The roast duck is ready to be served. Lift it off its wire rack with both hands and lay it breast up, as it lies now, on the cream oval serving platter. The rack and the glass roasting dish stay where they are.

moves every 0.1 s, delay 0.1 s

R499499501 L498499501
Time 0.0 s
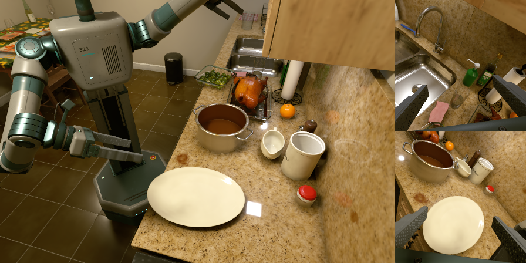C542 R456627374581553525549463421128e345649386 L556591597584553515540458419128e522533510

R499502501 L498501501
R499508501e501508500 L498507501e500510496
R498517500e501518500 L499516500e500519496
R498526500e500526501 L499526500e500527497
R498531500e499530501 L499531500e501530498
R499531500e500530501 L498531500e501531498
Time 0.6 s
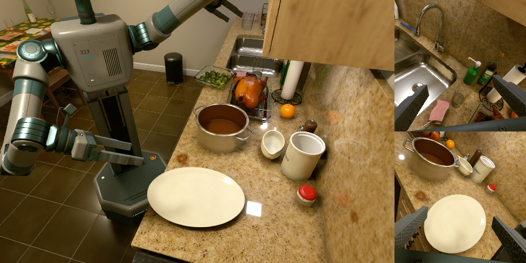C542 R456632374581553525549463421128e345653386 L556596597584553515540458419128e522537510

R499529501e500529501 L498529501e501530498
R499526501e501527500 L498527501e500529497
R499525501e501527500 L498526501e499528497
R498524501e501526499 L498525501e499528496
R498520500e503524498 L499520501e497526495
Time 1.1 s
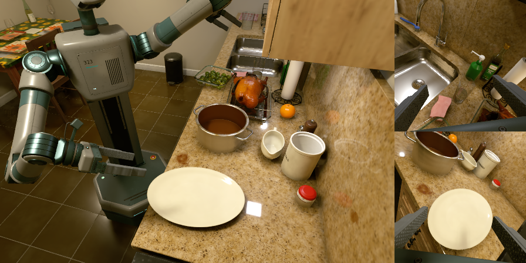C542 R456645374581553525549463421128e345665386 L556608597584553515540459418128e523549511

L499512500e497518495
Le498510495
hold
hold
R503500510 L500501495501504500500
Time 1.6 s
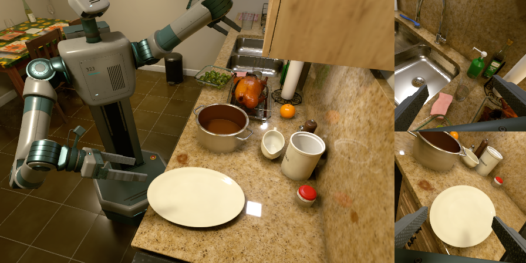C542 R456650374581553525549463421128e345671386 L556614597584553515540458419128e522555510

R507499520501500501494 L501503489503509500494
R511498530502500502500 L503505481504514500500
R514496537502500502496 L504507476505518500496
R516495543502500503500 L504508472506521500500
R518495548502499503495 L504509470507523500496e494490507
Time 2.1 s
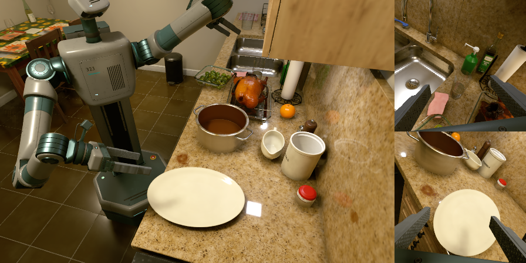C542 R459649382580554526549465420118e348672386 L557615592585553506530462412118e522555511

R519495550503499503500 L504509469507524500500e487481509
R520496552503499503496 L504509468507524500496e482476510
R519495551503500503500 L503508469506524500500e486481508
R519495552503500503495 L503508468507524500495e488485507
R520495552503500503500 L503509468507524500500e492490504
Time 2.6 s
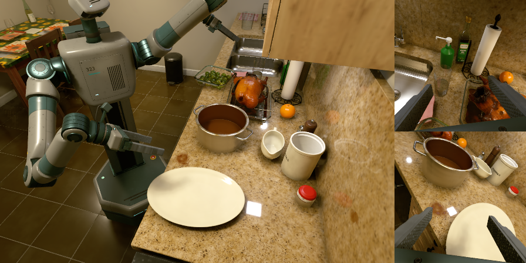C542 R467648401577557528551470419109e358672388 L559619579583553484500471404110e518549515

R520495552503499503496 L504510467507524500496e492490503
R520495552503499503500 L504510466507523500500e494494500
R519495552502499503496 L505510465507523500495
R519495552502499503500 L506509463507523500500
R519495552503500503496e539496515 L507510461507524501494e498501490
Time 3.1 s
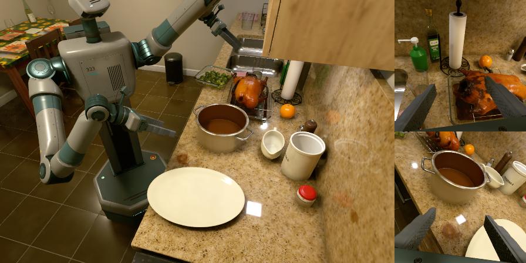C542 R476646422575559531552476418096e371671391 L562624566574556463468481407096e516545517

R520495552503500503500e540496517 L509510459507524500500e497501488
R521496552503500503496e541495519 L510511457507524500494e497503484
R521496551502499503500e540494520 L512511454507523500500
R523497550503499503500 L515511450507523500493
R524499549503499503500 L518512445507523500500
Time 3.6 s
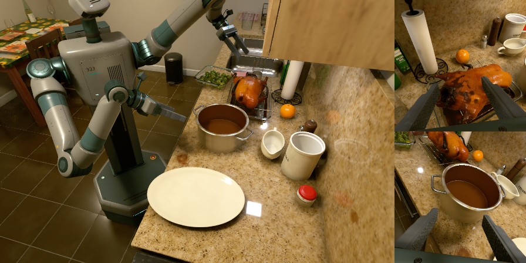C542 R485645443572561533554481418088e387668398 L566629549558561447439490421084e515547511

R526500549503500503497 L521513441506523500493
R527501548503500503500 L524513439506523500500
R528502548503500503500 L525513440506523500495
R529502547503500503500 L525514444507523500500
R530504546503500503500e530484519 L524514448507523500497
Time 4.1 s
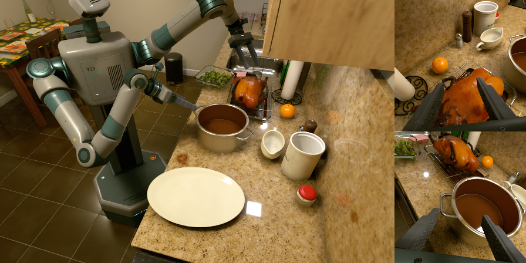C542 R496645463568564536555488417085e403665408 L576634525538567437417496445065e515554499

R531505545502500503500e526480514 L522515455507523500500
R532506543502499503500e524470508 L520515462507523500500
R533506543502499503500e522466506 L518516470506523499500
R533506542503500503500e522461505 L517517477506523499500
R532506541503500502500e521461506 L515518483506523499500
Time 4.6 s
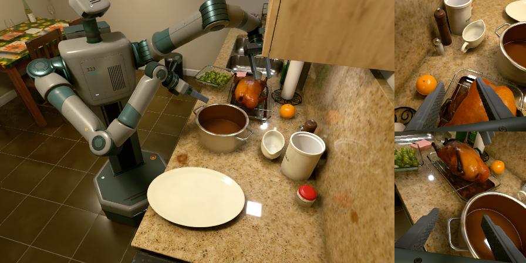C542 R508647480565566538556493417085e414656414 L584640508518574435404499472062e519563492

R530506538503500502500e521462509 L514518487507523500500
R527505534e520469513 L513516490506521500500
R523504529502500502500e518475515 L511514492506519500500
R519503524502500501500e515478513 L509511494504515499500
R515502519502500501500e512482511 L506508495503512499500
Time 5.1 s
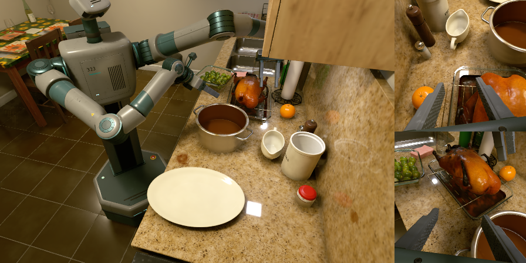C542 R522651496562567541556498417085e423642418 L592649501496580440400499506062e526573494

R508501513e508489508 L503505497502507499500
Re504497505
hold
hold
hold
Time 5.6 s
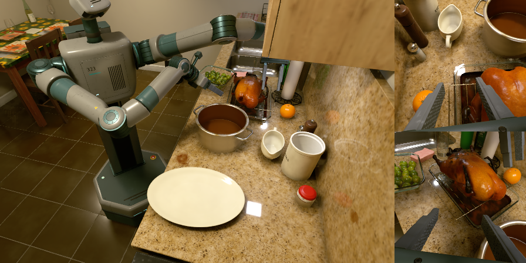C542 R526652501561567542556500417085e426637421 L594651500490582443401500517062e529576495

hold
hold
R498498501 L498497501
hold
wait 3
L498506496501502500500
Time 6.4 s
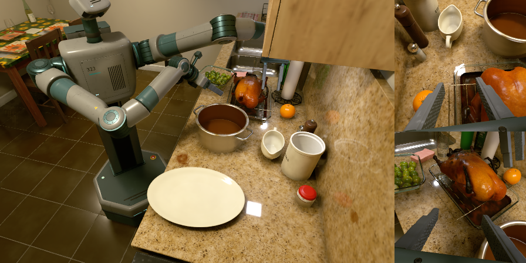C542 R526651502562567542556500417085e426637421 L594651500490582443401500517062e528576495

L499514491502504500500
L499522485503505499500e503511495
L500527483503506499500e503508499
L499529483503506499500e503503503
L498530485503506499500e504506503
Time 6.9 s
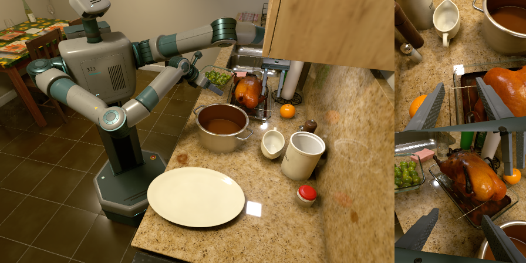C542 R526651502562567542556500417085e426637421 L594659495487583446403500522062e529579493

L492528490502505499500e503507499
L486525495501505499500e501504499
L480516498501507500500e498495501
L477508499500508500500e497492501
L478502500500509500500e497494499
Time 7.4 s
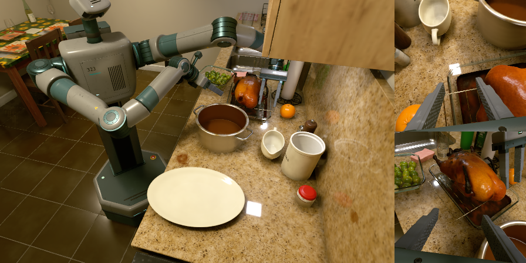C542 R526651502561567542556500417085e426637421 L590669491483585449405500531062e529579494

L480500500500508500500e497498497
L485499500500507500500
L488499500500506500500
L491499500500504500500
L494499501
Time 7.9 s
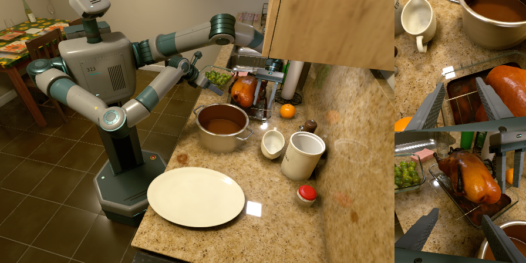C542 R526651502561567542556500417085e426637421 L584669491479585451408500540062e527576493

hold
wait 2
L494499501500502500500
L490499501500504500500
L485499501500506500500
L483499501500508500500
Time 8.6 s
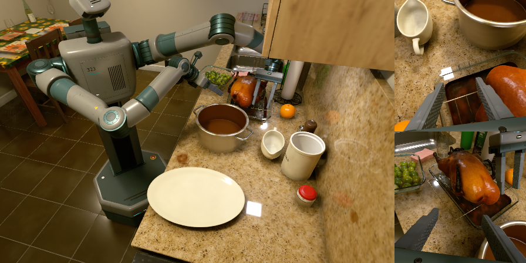C542 R526651502561567542556500417085e426637421 L583669491477585452409500542062e527575492

L480499502500509500500
L479499502500509500500
L478499503500510500500
L478499504500510500500
L478499505500510500500
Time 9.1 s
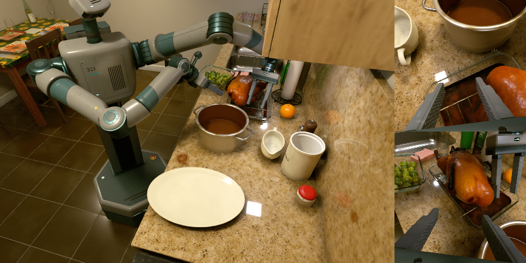C542 R526651502562567542556500417085e426637421 L576669491472585455415500552062e524574490

L478499505500510500500
L479499506500510500500
L479499506500510500500
L481499507500509500500
L483499506500508500500
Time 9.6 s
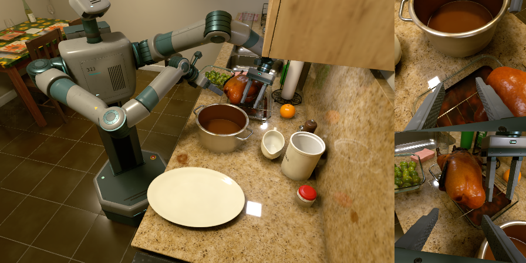C542 R526651502562567542556500417085e426637421 L568669493466585459423500563062e522572488

L486499506500507500500
L488499505500506500500
hold
hold
hold
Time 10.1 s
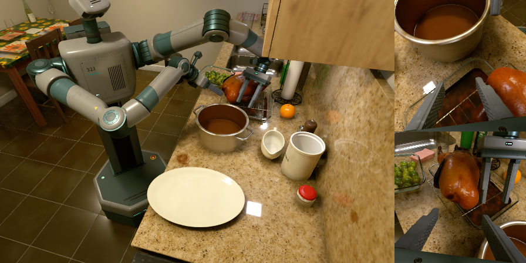C542 R526651502562567542556500417085e426637421 L562669495462585463430500571062e520570487

hold
L496499504
L495498506
L498494502499497500500
L503488497498495501500
L506477499497492502500
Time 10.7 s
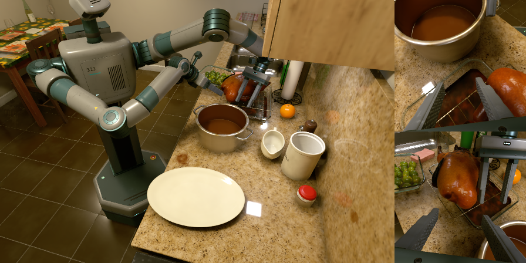C542 R526651502562567542556500417085e426637421 L561669496462585463430500572062e520570487

R499499501 L505466506496491503500
R500500502500502500500 L504455516495490504500e502472536
R500501504500503499500 L505449525494489504500e502462552
R500501505500504499500 L508454537494490504500e507466564
R501501506500504499500 L512464548495491504500e511475571
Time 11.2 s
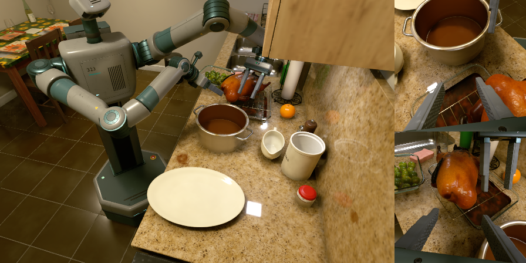C542 R527652502562567541555500416085e426637421 L564656499464581453421500562062e520561497

R502502505500504499500 L515475555495493504500e515487573
R503503505501505499500 L518482559496494503500e516494576
R503503506501505499500e503501505 L520486560497495502500e517503574
R502503506501505499500e503495503 L522490560498497501500
R502502506500505499500e503488501 L527496558500502499500
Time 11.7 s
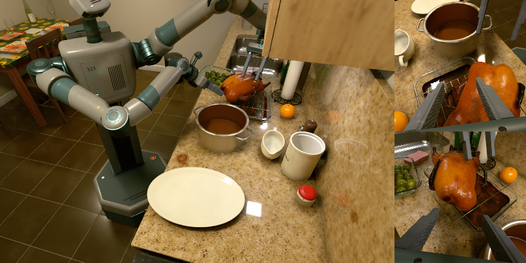C542 R528653504565566537550500413085e427639423 L570645520465576445415500553062e525553527

R502502505500505499500e503484501 L533502555503508497500e524533551
R502503505500505499500e503483500 L538508551506513495500e527542544
R502502504500504499500e503483500 L541512546507516494500e528550536
Re502486500 L539513542508517493500
R500500502e502489501 L536512536508516493500
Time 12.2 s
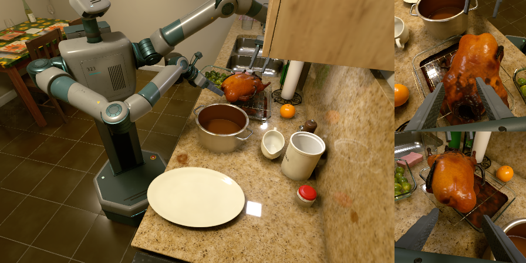C542 R529654506569565533543500410085e428633423 L584646542462579452422500562062e533565546

R499499501500501500500e501492500 L529510530506513494500
L523507523505510495500
L513505516503506497500
R498499501
hold
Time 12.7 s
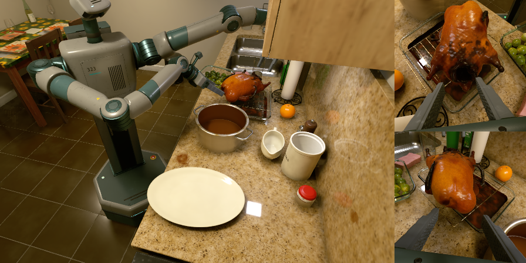C542 R530655507569565532542500409085e428629423 L597650554460585466434499575062e541584554

L498498500500501499500
hold
hold
hold
hold
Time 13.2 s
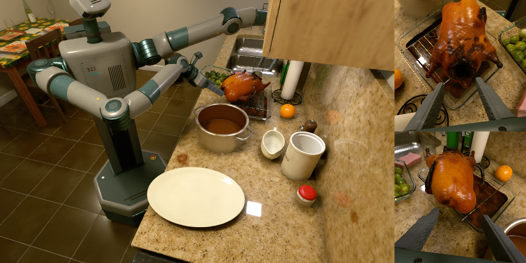C542 R530655507569565532542500409085e428629423 L598651555461586467435500576062e542586554

L496499500
L495499500
hold
hold
hold
L497499500
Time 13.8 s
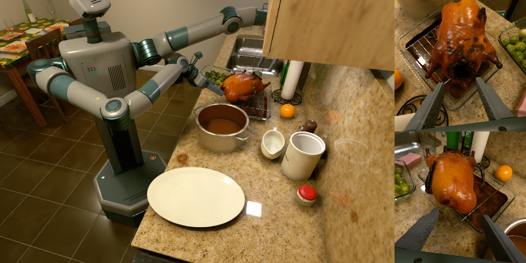C542 R530655507569565532542500409085e428629423 L597651555461586467435500576062e541585554

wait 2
R499509501501500499500 L496508500
R500519502 L495517500
R501531502501500498500 L494528500501501499500
R503536502501500498500 L494534500
R502538502501500498500 L494539500501501498500
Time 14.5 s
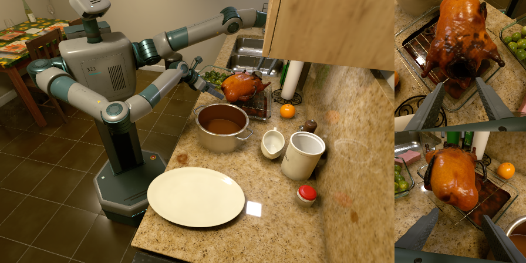C542 R530661507570564532542500409085e428633423 L597657555461586467435500576062e542585553

R502535502501500498500 L493541499501501498500
R501530502 L491539496
R501523502501500498500 L488533493
R500514501 L485521491499500501500
L482511489498500503500
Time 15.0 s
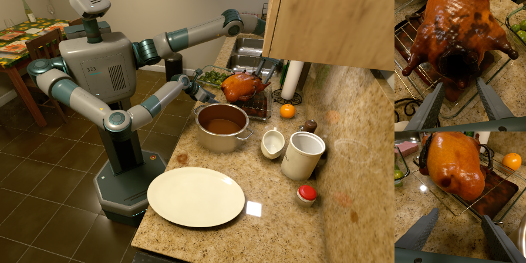C542 R532674508571562533542500409085e426644424 L594672554462587468436500577062e543586549

R498501501 L481503488497500503500
L481500488497500503500
L482498489
L482498489498500502500
L483498489
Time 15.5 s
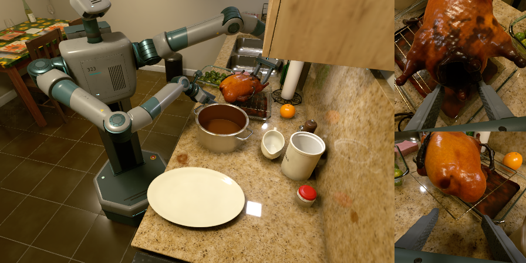C542 R532676508572561534542500409085e425646424 L587675549458584465436500577062e542583546

L483498489499500502500
L483498489499500502500
L483498490498500502500
L487497492
hold
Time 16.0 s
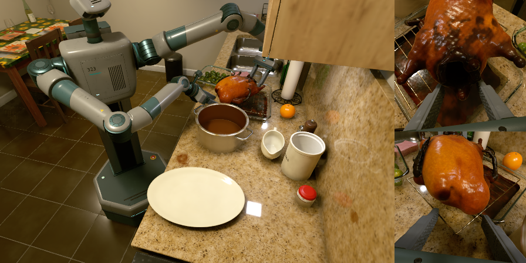C542 R532676508572561534542500409085e425646424 L581675544456582464436500577063e540578542

hold
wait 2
L494498498
L491498495499501501500
L488498493
L487498492
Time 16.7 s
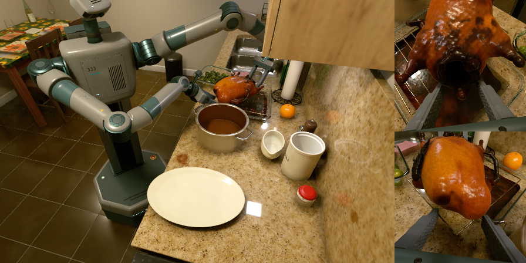C542 R532675508572561534542500409085e425646424 L580675543456582463436500577063e539577541

L486498492
L486498491499501501500
L485498491499501501497
R500497502500500500497 L485497491
R500494503 L487495493499501501500
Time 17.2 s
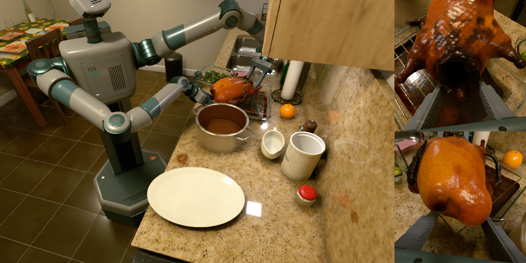C542 R531676507571562533542500409086e425646423 L576675540455582464437500577063e538574538

R501490503 L490492495
R501488503 L492490497
R501488503 L494490498
R501490503 L494492498
hold
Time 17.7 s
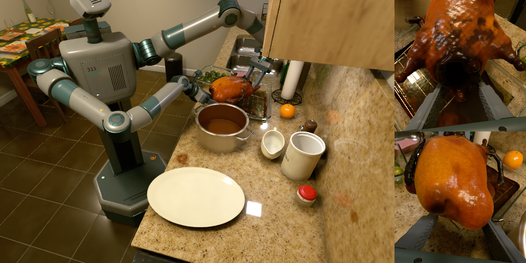C542 R531675507571562533543500410084e425644423 L574674539455582464437500578061e536571537

hold
hold
R497488502 L491490497e499496509
R493483502 L486484496e494487513
R488475501 L481477495e490480511
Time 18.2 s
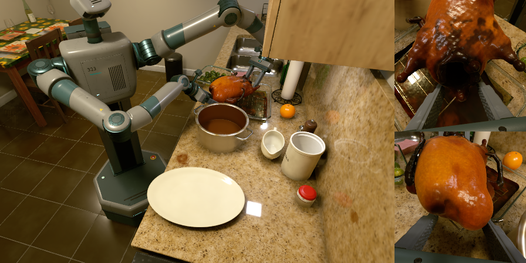C542 R531674507571562533543500410084e425644423 L574673539455582464437499578061e536570537

R484469501 L477471495
R480463499 L473465494
R477459497 L470461492
R473455491 L466457486
R469455484501501499500e488476478 L464456478
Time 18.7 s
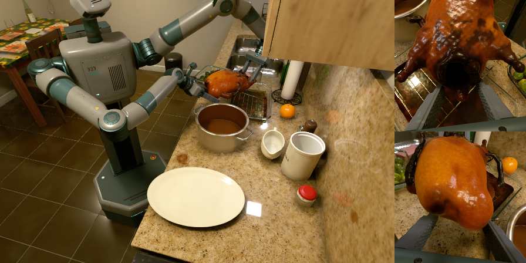C542 R524664506571562533543500410084e424639418 L566663537455582464437500578061e529558538

R469461471501502499500e480479470 L464462464498502502500
R471470459501503499500 L467471451498503502500
R476481449501504499500 L472482441499504502500
R479488444502504499500 L476490436499505501500
R481493441502504499500 L478495433499505501500
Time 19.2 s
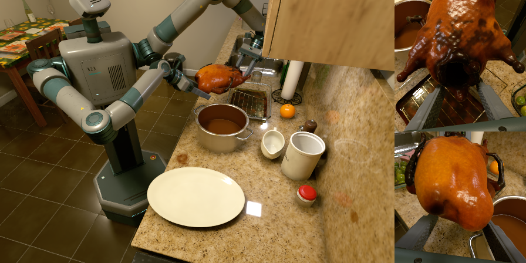C542 R512652493572562532541499409084e415632406 L555651523455582465438500579061e518545528

R481494441501504499500 L478496433498505501500
R481494441501505499500 L478496433
R481495441501505499500 L478496433498504501500
R481495440501505499500e457500472 L478496433499504501500e487505456
R482495440501505499500 L478497432499505501500e485508450
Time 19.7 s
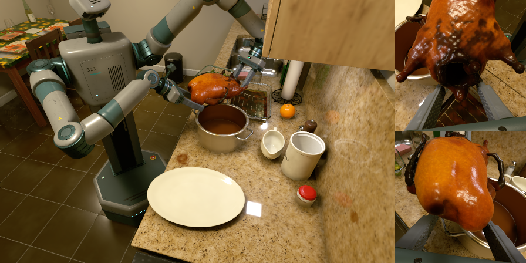C542 R504651469573562529537499407084e397633391 L548650497453582467442500582061e511543513

R482494440501505499500 L478497432499505501500e485510451
R482494440501505499500 L478497432498505501500e485510456
R482494440501505499500 L478496432498505501500
R482494441501505499500 L478496433
R482494440501505499500 L478496433498504501500e483516457
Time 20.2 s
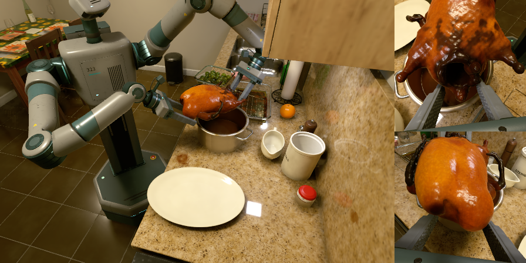C542 R496651444574562526533499406084e378633381 L542650470451582470446499584061e504545494

R482494440501505499500 L478496433498504501500e477524446
R482494440501505499500 L478496432498505501500e473532438
R481495439501506499500 L478497432498505501500e472536439
R481494440 L478497431498505501500e474536446
R482494440501505499500 L478497432498505501500e477537453
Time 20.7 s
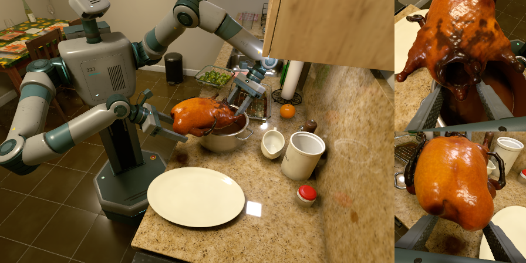C542 R488652419575562522529500404084e361633376 L535650443450582472450499587061e494554474

R482493441501505499500 L478496433e480536459
R482493441501505499500 L478496433498504500500
R482493440501505499500 L478497433498505500500
R482494440501505499500 L478497433e494534476
R483497440501505499500 L478499433498505501500e498540477
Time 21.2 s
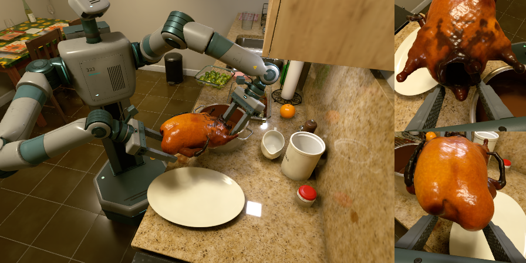C542 R481652395576562519524500403084e348633373 L529650416449582474454499589061e486566458

R485501442501505499500 L480503435
R489512447500505498500 L484515441498504501500
R494524456 L489526450e515554484
R500534468 L494536464e517555486
R505538479 L498540476498502501500
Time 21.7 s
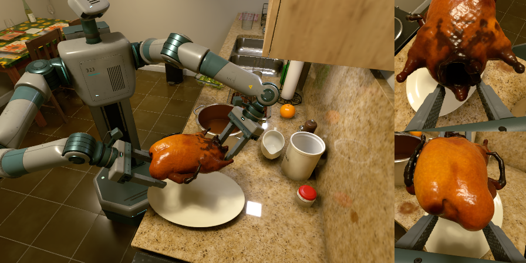C542 R474656372577562516520500402084e341637373 L523655391448582477458499591061e486582450

R507535487501502499500 L500538485
R508531493 L501533491
R507524495 L500526493e514536499
R506518497 L499520495e512532499
R505509498 L498512496
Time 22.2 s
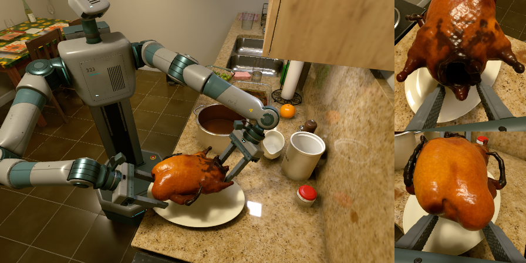C542 R476672365577562515519500402084e342645375 L525671384447582477459499591061e491597447

hold
R503496502 L496498500
hold
hold
hold
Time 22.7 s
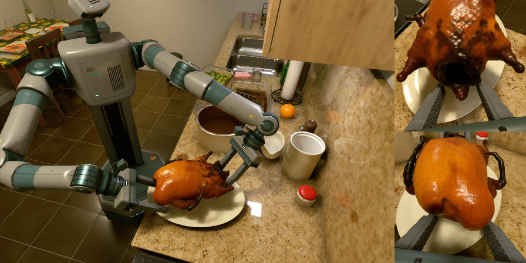C542 R476677364577562515519500402083e343647376 L525675383447582477459499591061e492602447

hold
R503495503 L496499501
R503497503 L495503501
R503500503 L495507501
R503501503 L495508501
R503501503 L496508501
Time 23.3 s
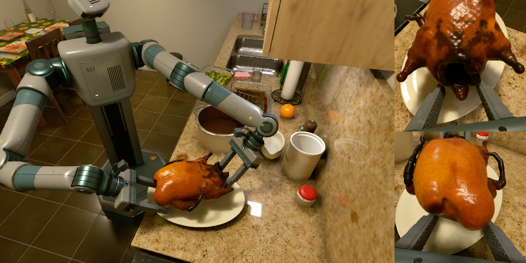C542 R476678364577562515519500402083e343648376 L525678383447582477459499591061e492603447

R502500503 L496507501
R502499503 L496505501
R502498503 L495502501
hold
hold
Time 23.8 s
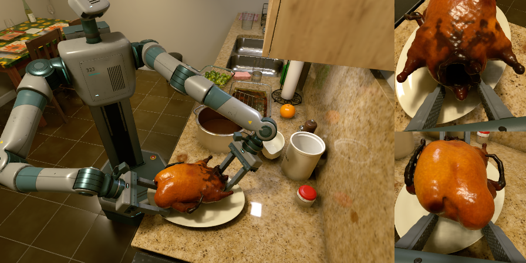C542 R476681364577562515519500402083e342649376 L525682383447582477459499591061e492605446

hold
L496495500
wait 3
R500493501 L498494502
R498494500500501499504 L500494503499501500504
R495493499 L503493504500501499500
R492492498500501499509 L506493504500501498505
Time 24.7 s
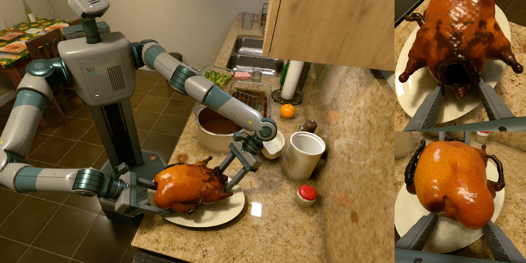C542 R476681364577562515519500402088e342650377 L526682383447582477459500591065e492606446

R489492497 L508493505500500498500
R485493495501501499505 L510495506501500497503
R482498494 L511498507501500496500
R483502495 L511502506501500496504
R484500494 L512503507501500497500
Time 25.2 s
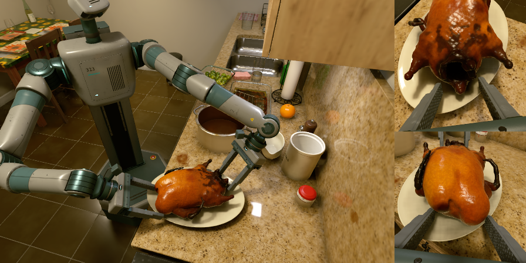C542 R471681362577562514518500402098e338650376 L529680384450584478459500591075e494605447

R483498494 L511500506501500497500
R486490496 L509492505501500498500
R489480498 L506483504
R490470499 L504472505
R489462501 L503465508
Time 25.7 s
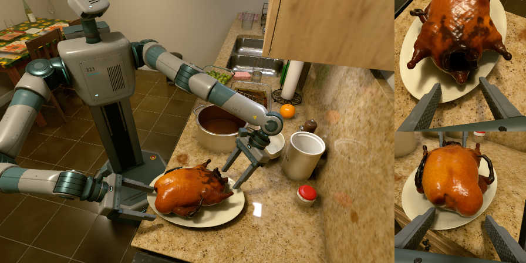C542 R465678359578561514518500402098e332649376 L534678386453586479459500591075e496606449

R486455506 L501458512500500499500
R483450510 L499454517501500498500
R481450513 L497454519
R482453514 L495457520501500498500
R484460513 L495463517
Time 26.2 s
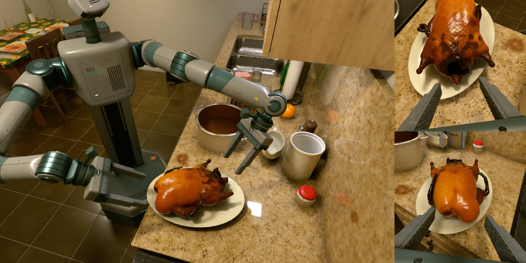C542 R460661362578561514518500402098e328641375 L534663390454587479459500591075e492594449

R488468511 L497470515501500499500
R492478507 L498480510
hold
L499496503
R500498502
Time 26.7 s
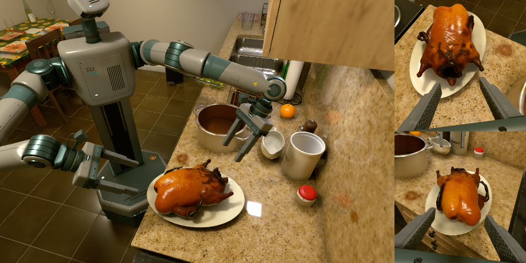C542 R455650365578561514518500402098e324635374 L533652395456587480459500591075e488586449

hold
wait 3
R501499502 L501499503
L502499503
hold
hold
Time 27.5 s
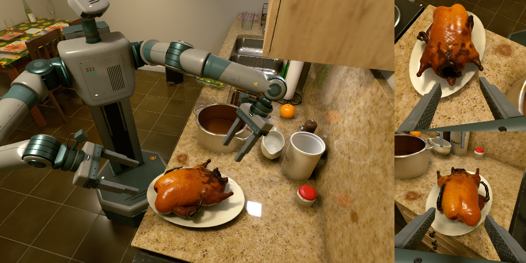C542 R455649365578561514518500402098e324635374 L533652395455587480459500591075e488586449

hold
L499499504500500500497
L500499515500498500500
L501498529501495501496
L502496545501491503500
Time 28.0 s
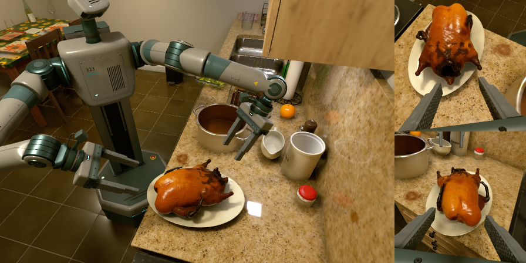C542 R455650365578561514518500402098e324635374 L534652397456587480458500591068e488585449

R500498502 L503495556501488504496
L503495565502486505500
L504495569502486505496
L503496571502486505500e503479512
Re502497499 L504496572502485505495e508479515
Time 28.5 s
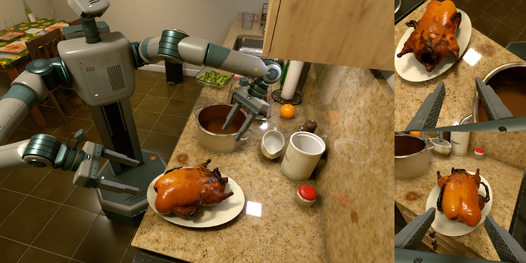C542 R455649365578561514518500402098e324635374 L535651420455585473443496582060e483576451

R500499501 L504496573503485505500e514472523
L503497574503485506495e518473526
L502498574503485506500
L502499574503485506495
L503499573503485505500
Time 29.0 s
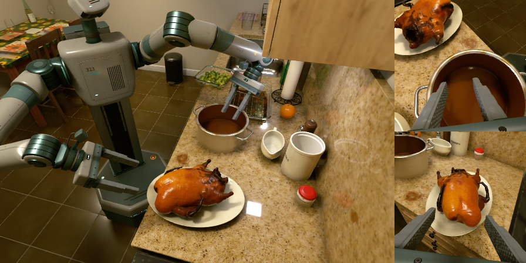C542 R455649365578561514518500402098e324634374 L536650446455583466429490569050e487565459

L503500572502485505494e527479535
L503500573502485505500e529478540
L502501573502485506495
L501502574503485506500
L500503573503486506497
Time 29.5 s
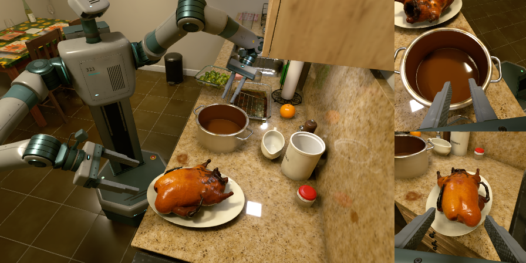C542 R455649365578561514518500402098e324634374 L537650475458580458416483552034e497556473

L499507572503486505500
L497511571502487505500
L493516569502488504500
L490521566502490504500
L488524560502491503500
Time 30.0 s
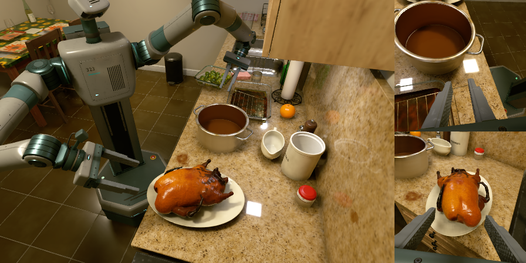C542 R455649365578561514518500402098e324634374 L537654507461578451409475532031e510555489

L489524553501493503500
L489521543501495502500
L491517533501496501500
L494510521
hold
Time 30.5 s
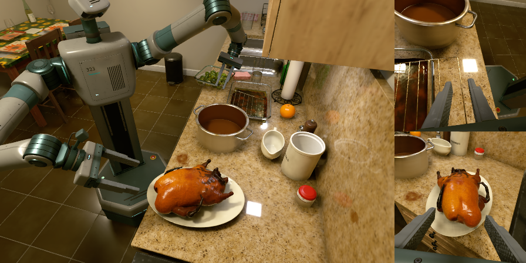C542 R456649366578561514518500402098e324634374 L533663526463577448407472524031e522559503

L498501504
hold
hold
hold
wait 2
L499499500
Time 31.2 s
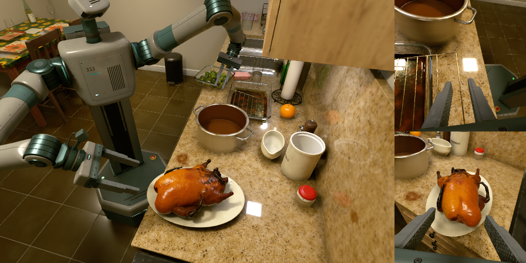C542 R456649365578561514518500402098e324634374 L532664527463578449407471523031e523560504

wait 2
L496506497500500500496
L493514495500501499495e501501501
L491522494499501498500e502497509
L492524494e503494517
L494522496e504497515
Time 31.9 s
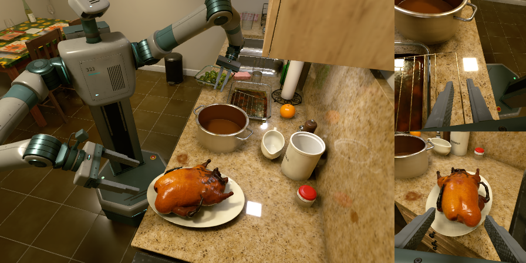C542 R456649365578561514518500402098e324634374 L531669525464578449407472524026e523560505

L496518499500500499500
L498512500
hold
hold
hold
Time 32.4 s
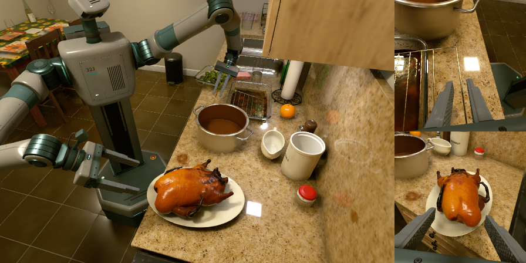C542 R456649365578561514518500402098e324634374 L530675525464578448407473524026e525560510

hold
L498499501500500500496
hold
L497499500500500500496
hold
L498499500500500499496
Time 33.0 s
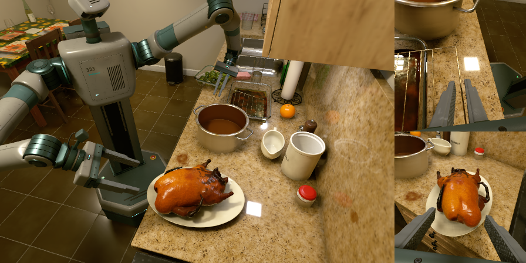C542 R456649365578561514518500402098e324634374 L529675525464578448407473524018e525560510

L499499501
L499499501500500500496
hold
L499499501500500500497
hold
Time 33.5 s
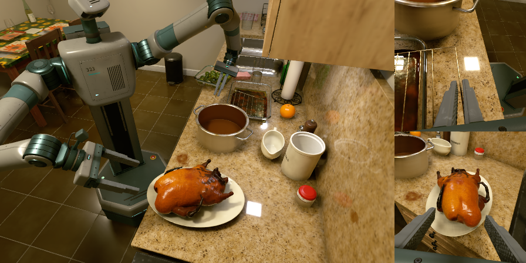C542 R456649365578561514518500402098e324634374 L529675525465578449407473524004e525560510

L499499501500500500497
hold
L500499500
hold
L500500500499501498500e499496503
L499502501499501496506e498492510
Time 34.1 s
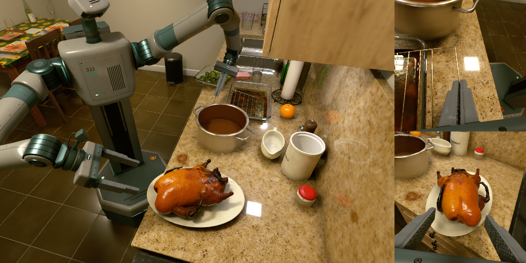C542 R455649365578561514518500402098e324634374 L529675525465578449407473524002e525560510

L499504501498501493500e497488516
L499507501498501492500e497487520
L499508500497500491500e497488521
L499508500497500490500e497489523
L499507501497500490500e496486532
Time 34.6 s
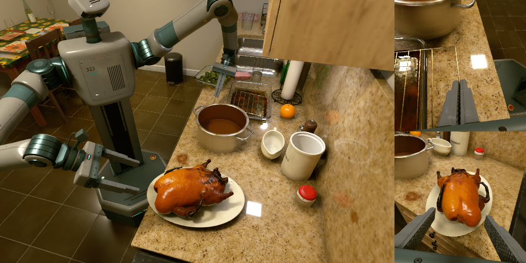C542 R456649365578561514518500402098e324634374 L529678525472580447405483525002e524556516

L499506501498500492500e495483540
L499504501498500495500e496487533
Le498493519
L499500500
L499499499500500500500
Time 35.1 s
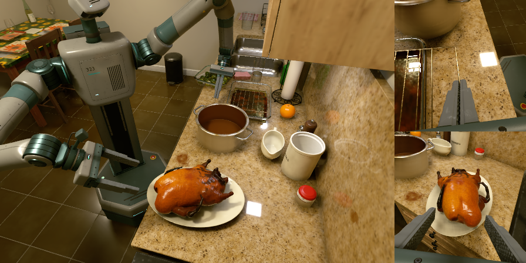C542 R455649366578561514518500402098e324634374 L529680525479581445404493525002e522550529

hold
hold
hold
L500500502
L502501502
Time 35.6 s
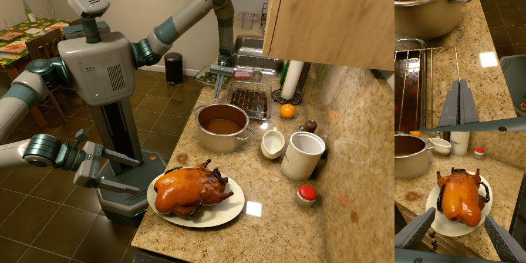C542 R456649365578561514518500402098e324634374 L529680525479581445404493525002e522550529

L505501504500499500500
L508501505
L511500507
L514499508500499500500
L515499508
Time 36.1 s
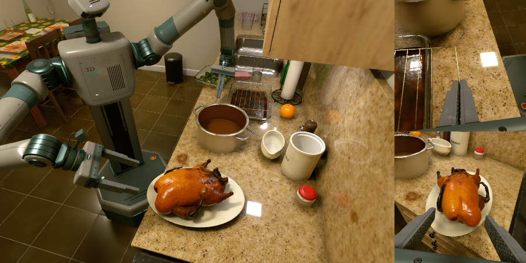C542 R455649365578561514518500402098e324634374 L532680526480581444403493525002e523551530

L515499508501498501500
L513499507
L510499505
L506499504501499502500
L502498502
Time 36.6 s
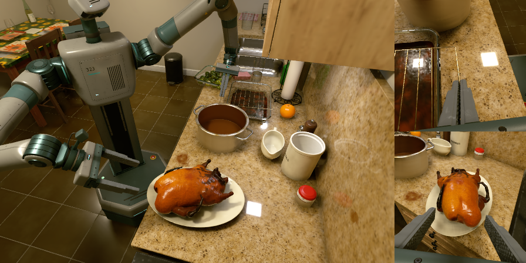C542 R456649365578561514518500402098e324634374 L537680529480580444403491523002e525553531

hold
hold
hold
L499500501500500501513
hold
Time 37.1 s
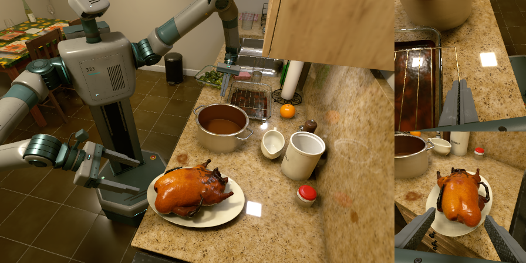C542 R456649365578561514518500402098e324634374 L538679529479581445403490522004e525553530

hold
L499499500500500500500
L499497501
L499491502
L499483504500500500513
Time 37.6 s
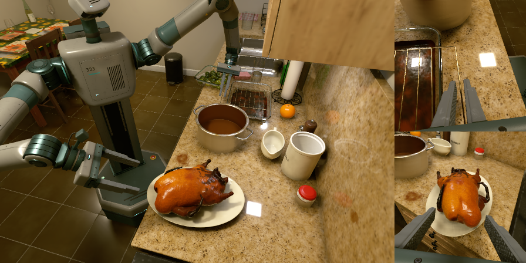C542 R456649365578561514518500402098e324634374 L538679529478580445403489522015e525554530

L500473506
L500464507500500501540
L500454507501500503540
L499448508501500506540
L499447507502500507538
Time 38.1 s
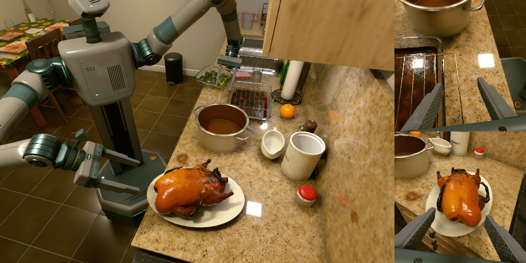C542 R456649366578561514518500402098e324634374 L539667532477580445403487522070e520548528

L498450507502500507540
L498456506501500506522
L498463505501500505500
L498476504
L499487502
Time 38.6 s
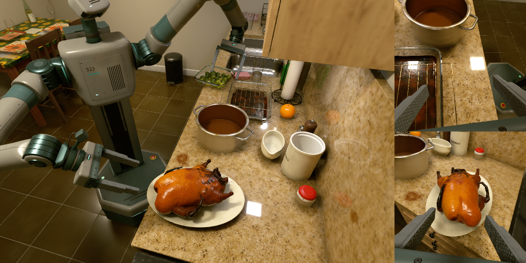C542 R456649365578561514518500402098e324634374 L539649534470579447405479521128e513541524

hold
hold
hold
hold
hold
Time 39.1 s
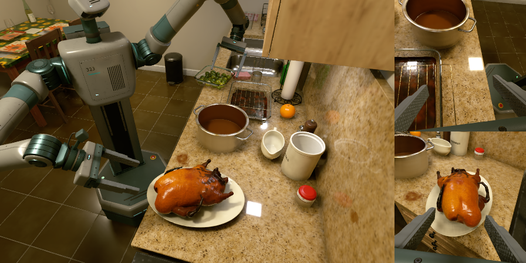C542 R456649365578561514518500402098e324634374 L539647534469579447405477522128e512540524

hold
hold
hold
hold
hold
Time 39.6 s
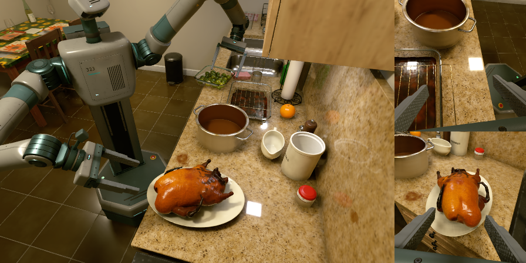C542 R456649365578561514518500402098e324634374 L539647534469579447405477522128e512540524

hold
hold
hold
hold
hold
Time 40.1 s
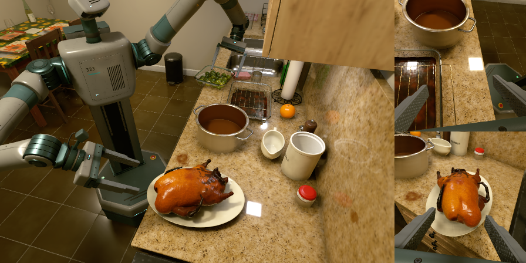C542 R456649365578561514518500402098e324634374 L539647534469579447405477522128e512540524

hold
hold
hold
hold
hold
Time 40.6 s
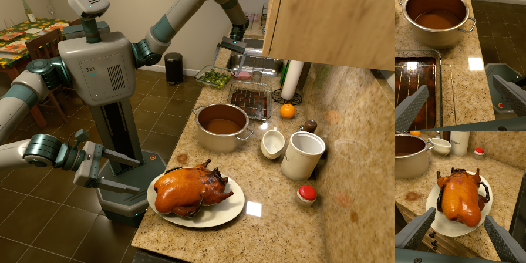C542 R456649365578561514518500402098e324634374 L539647534469579447405477522128e512540524

done
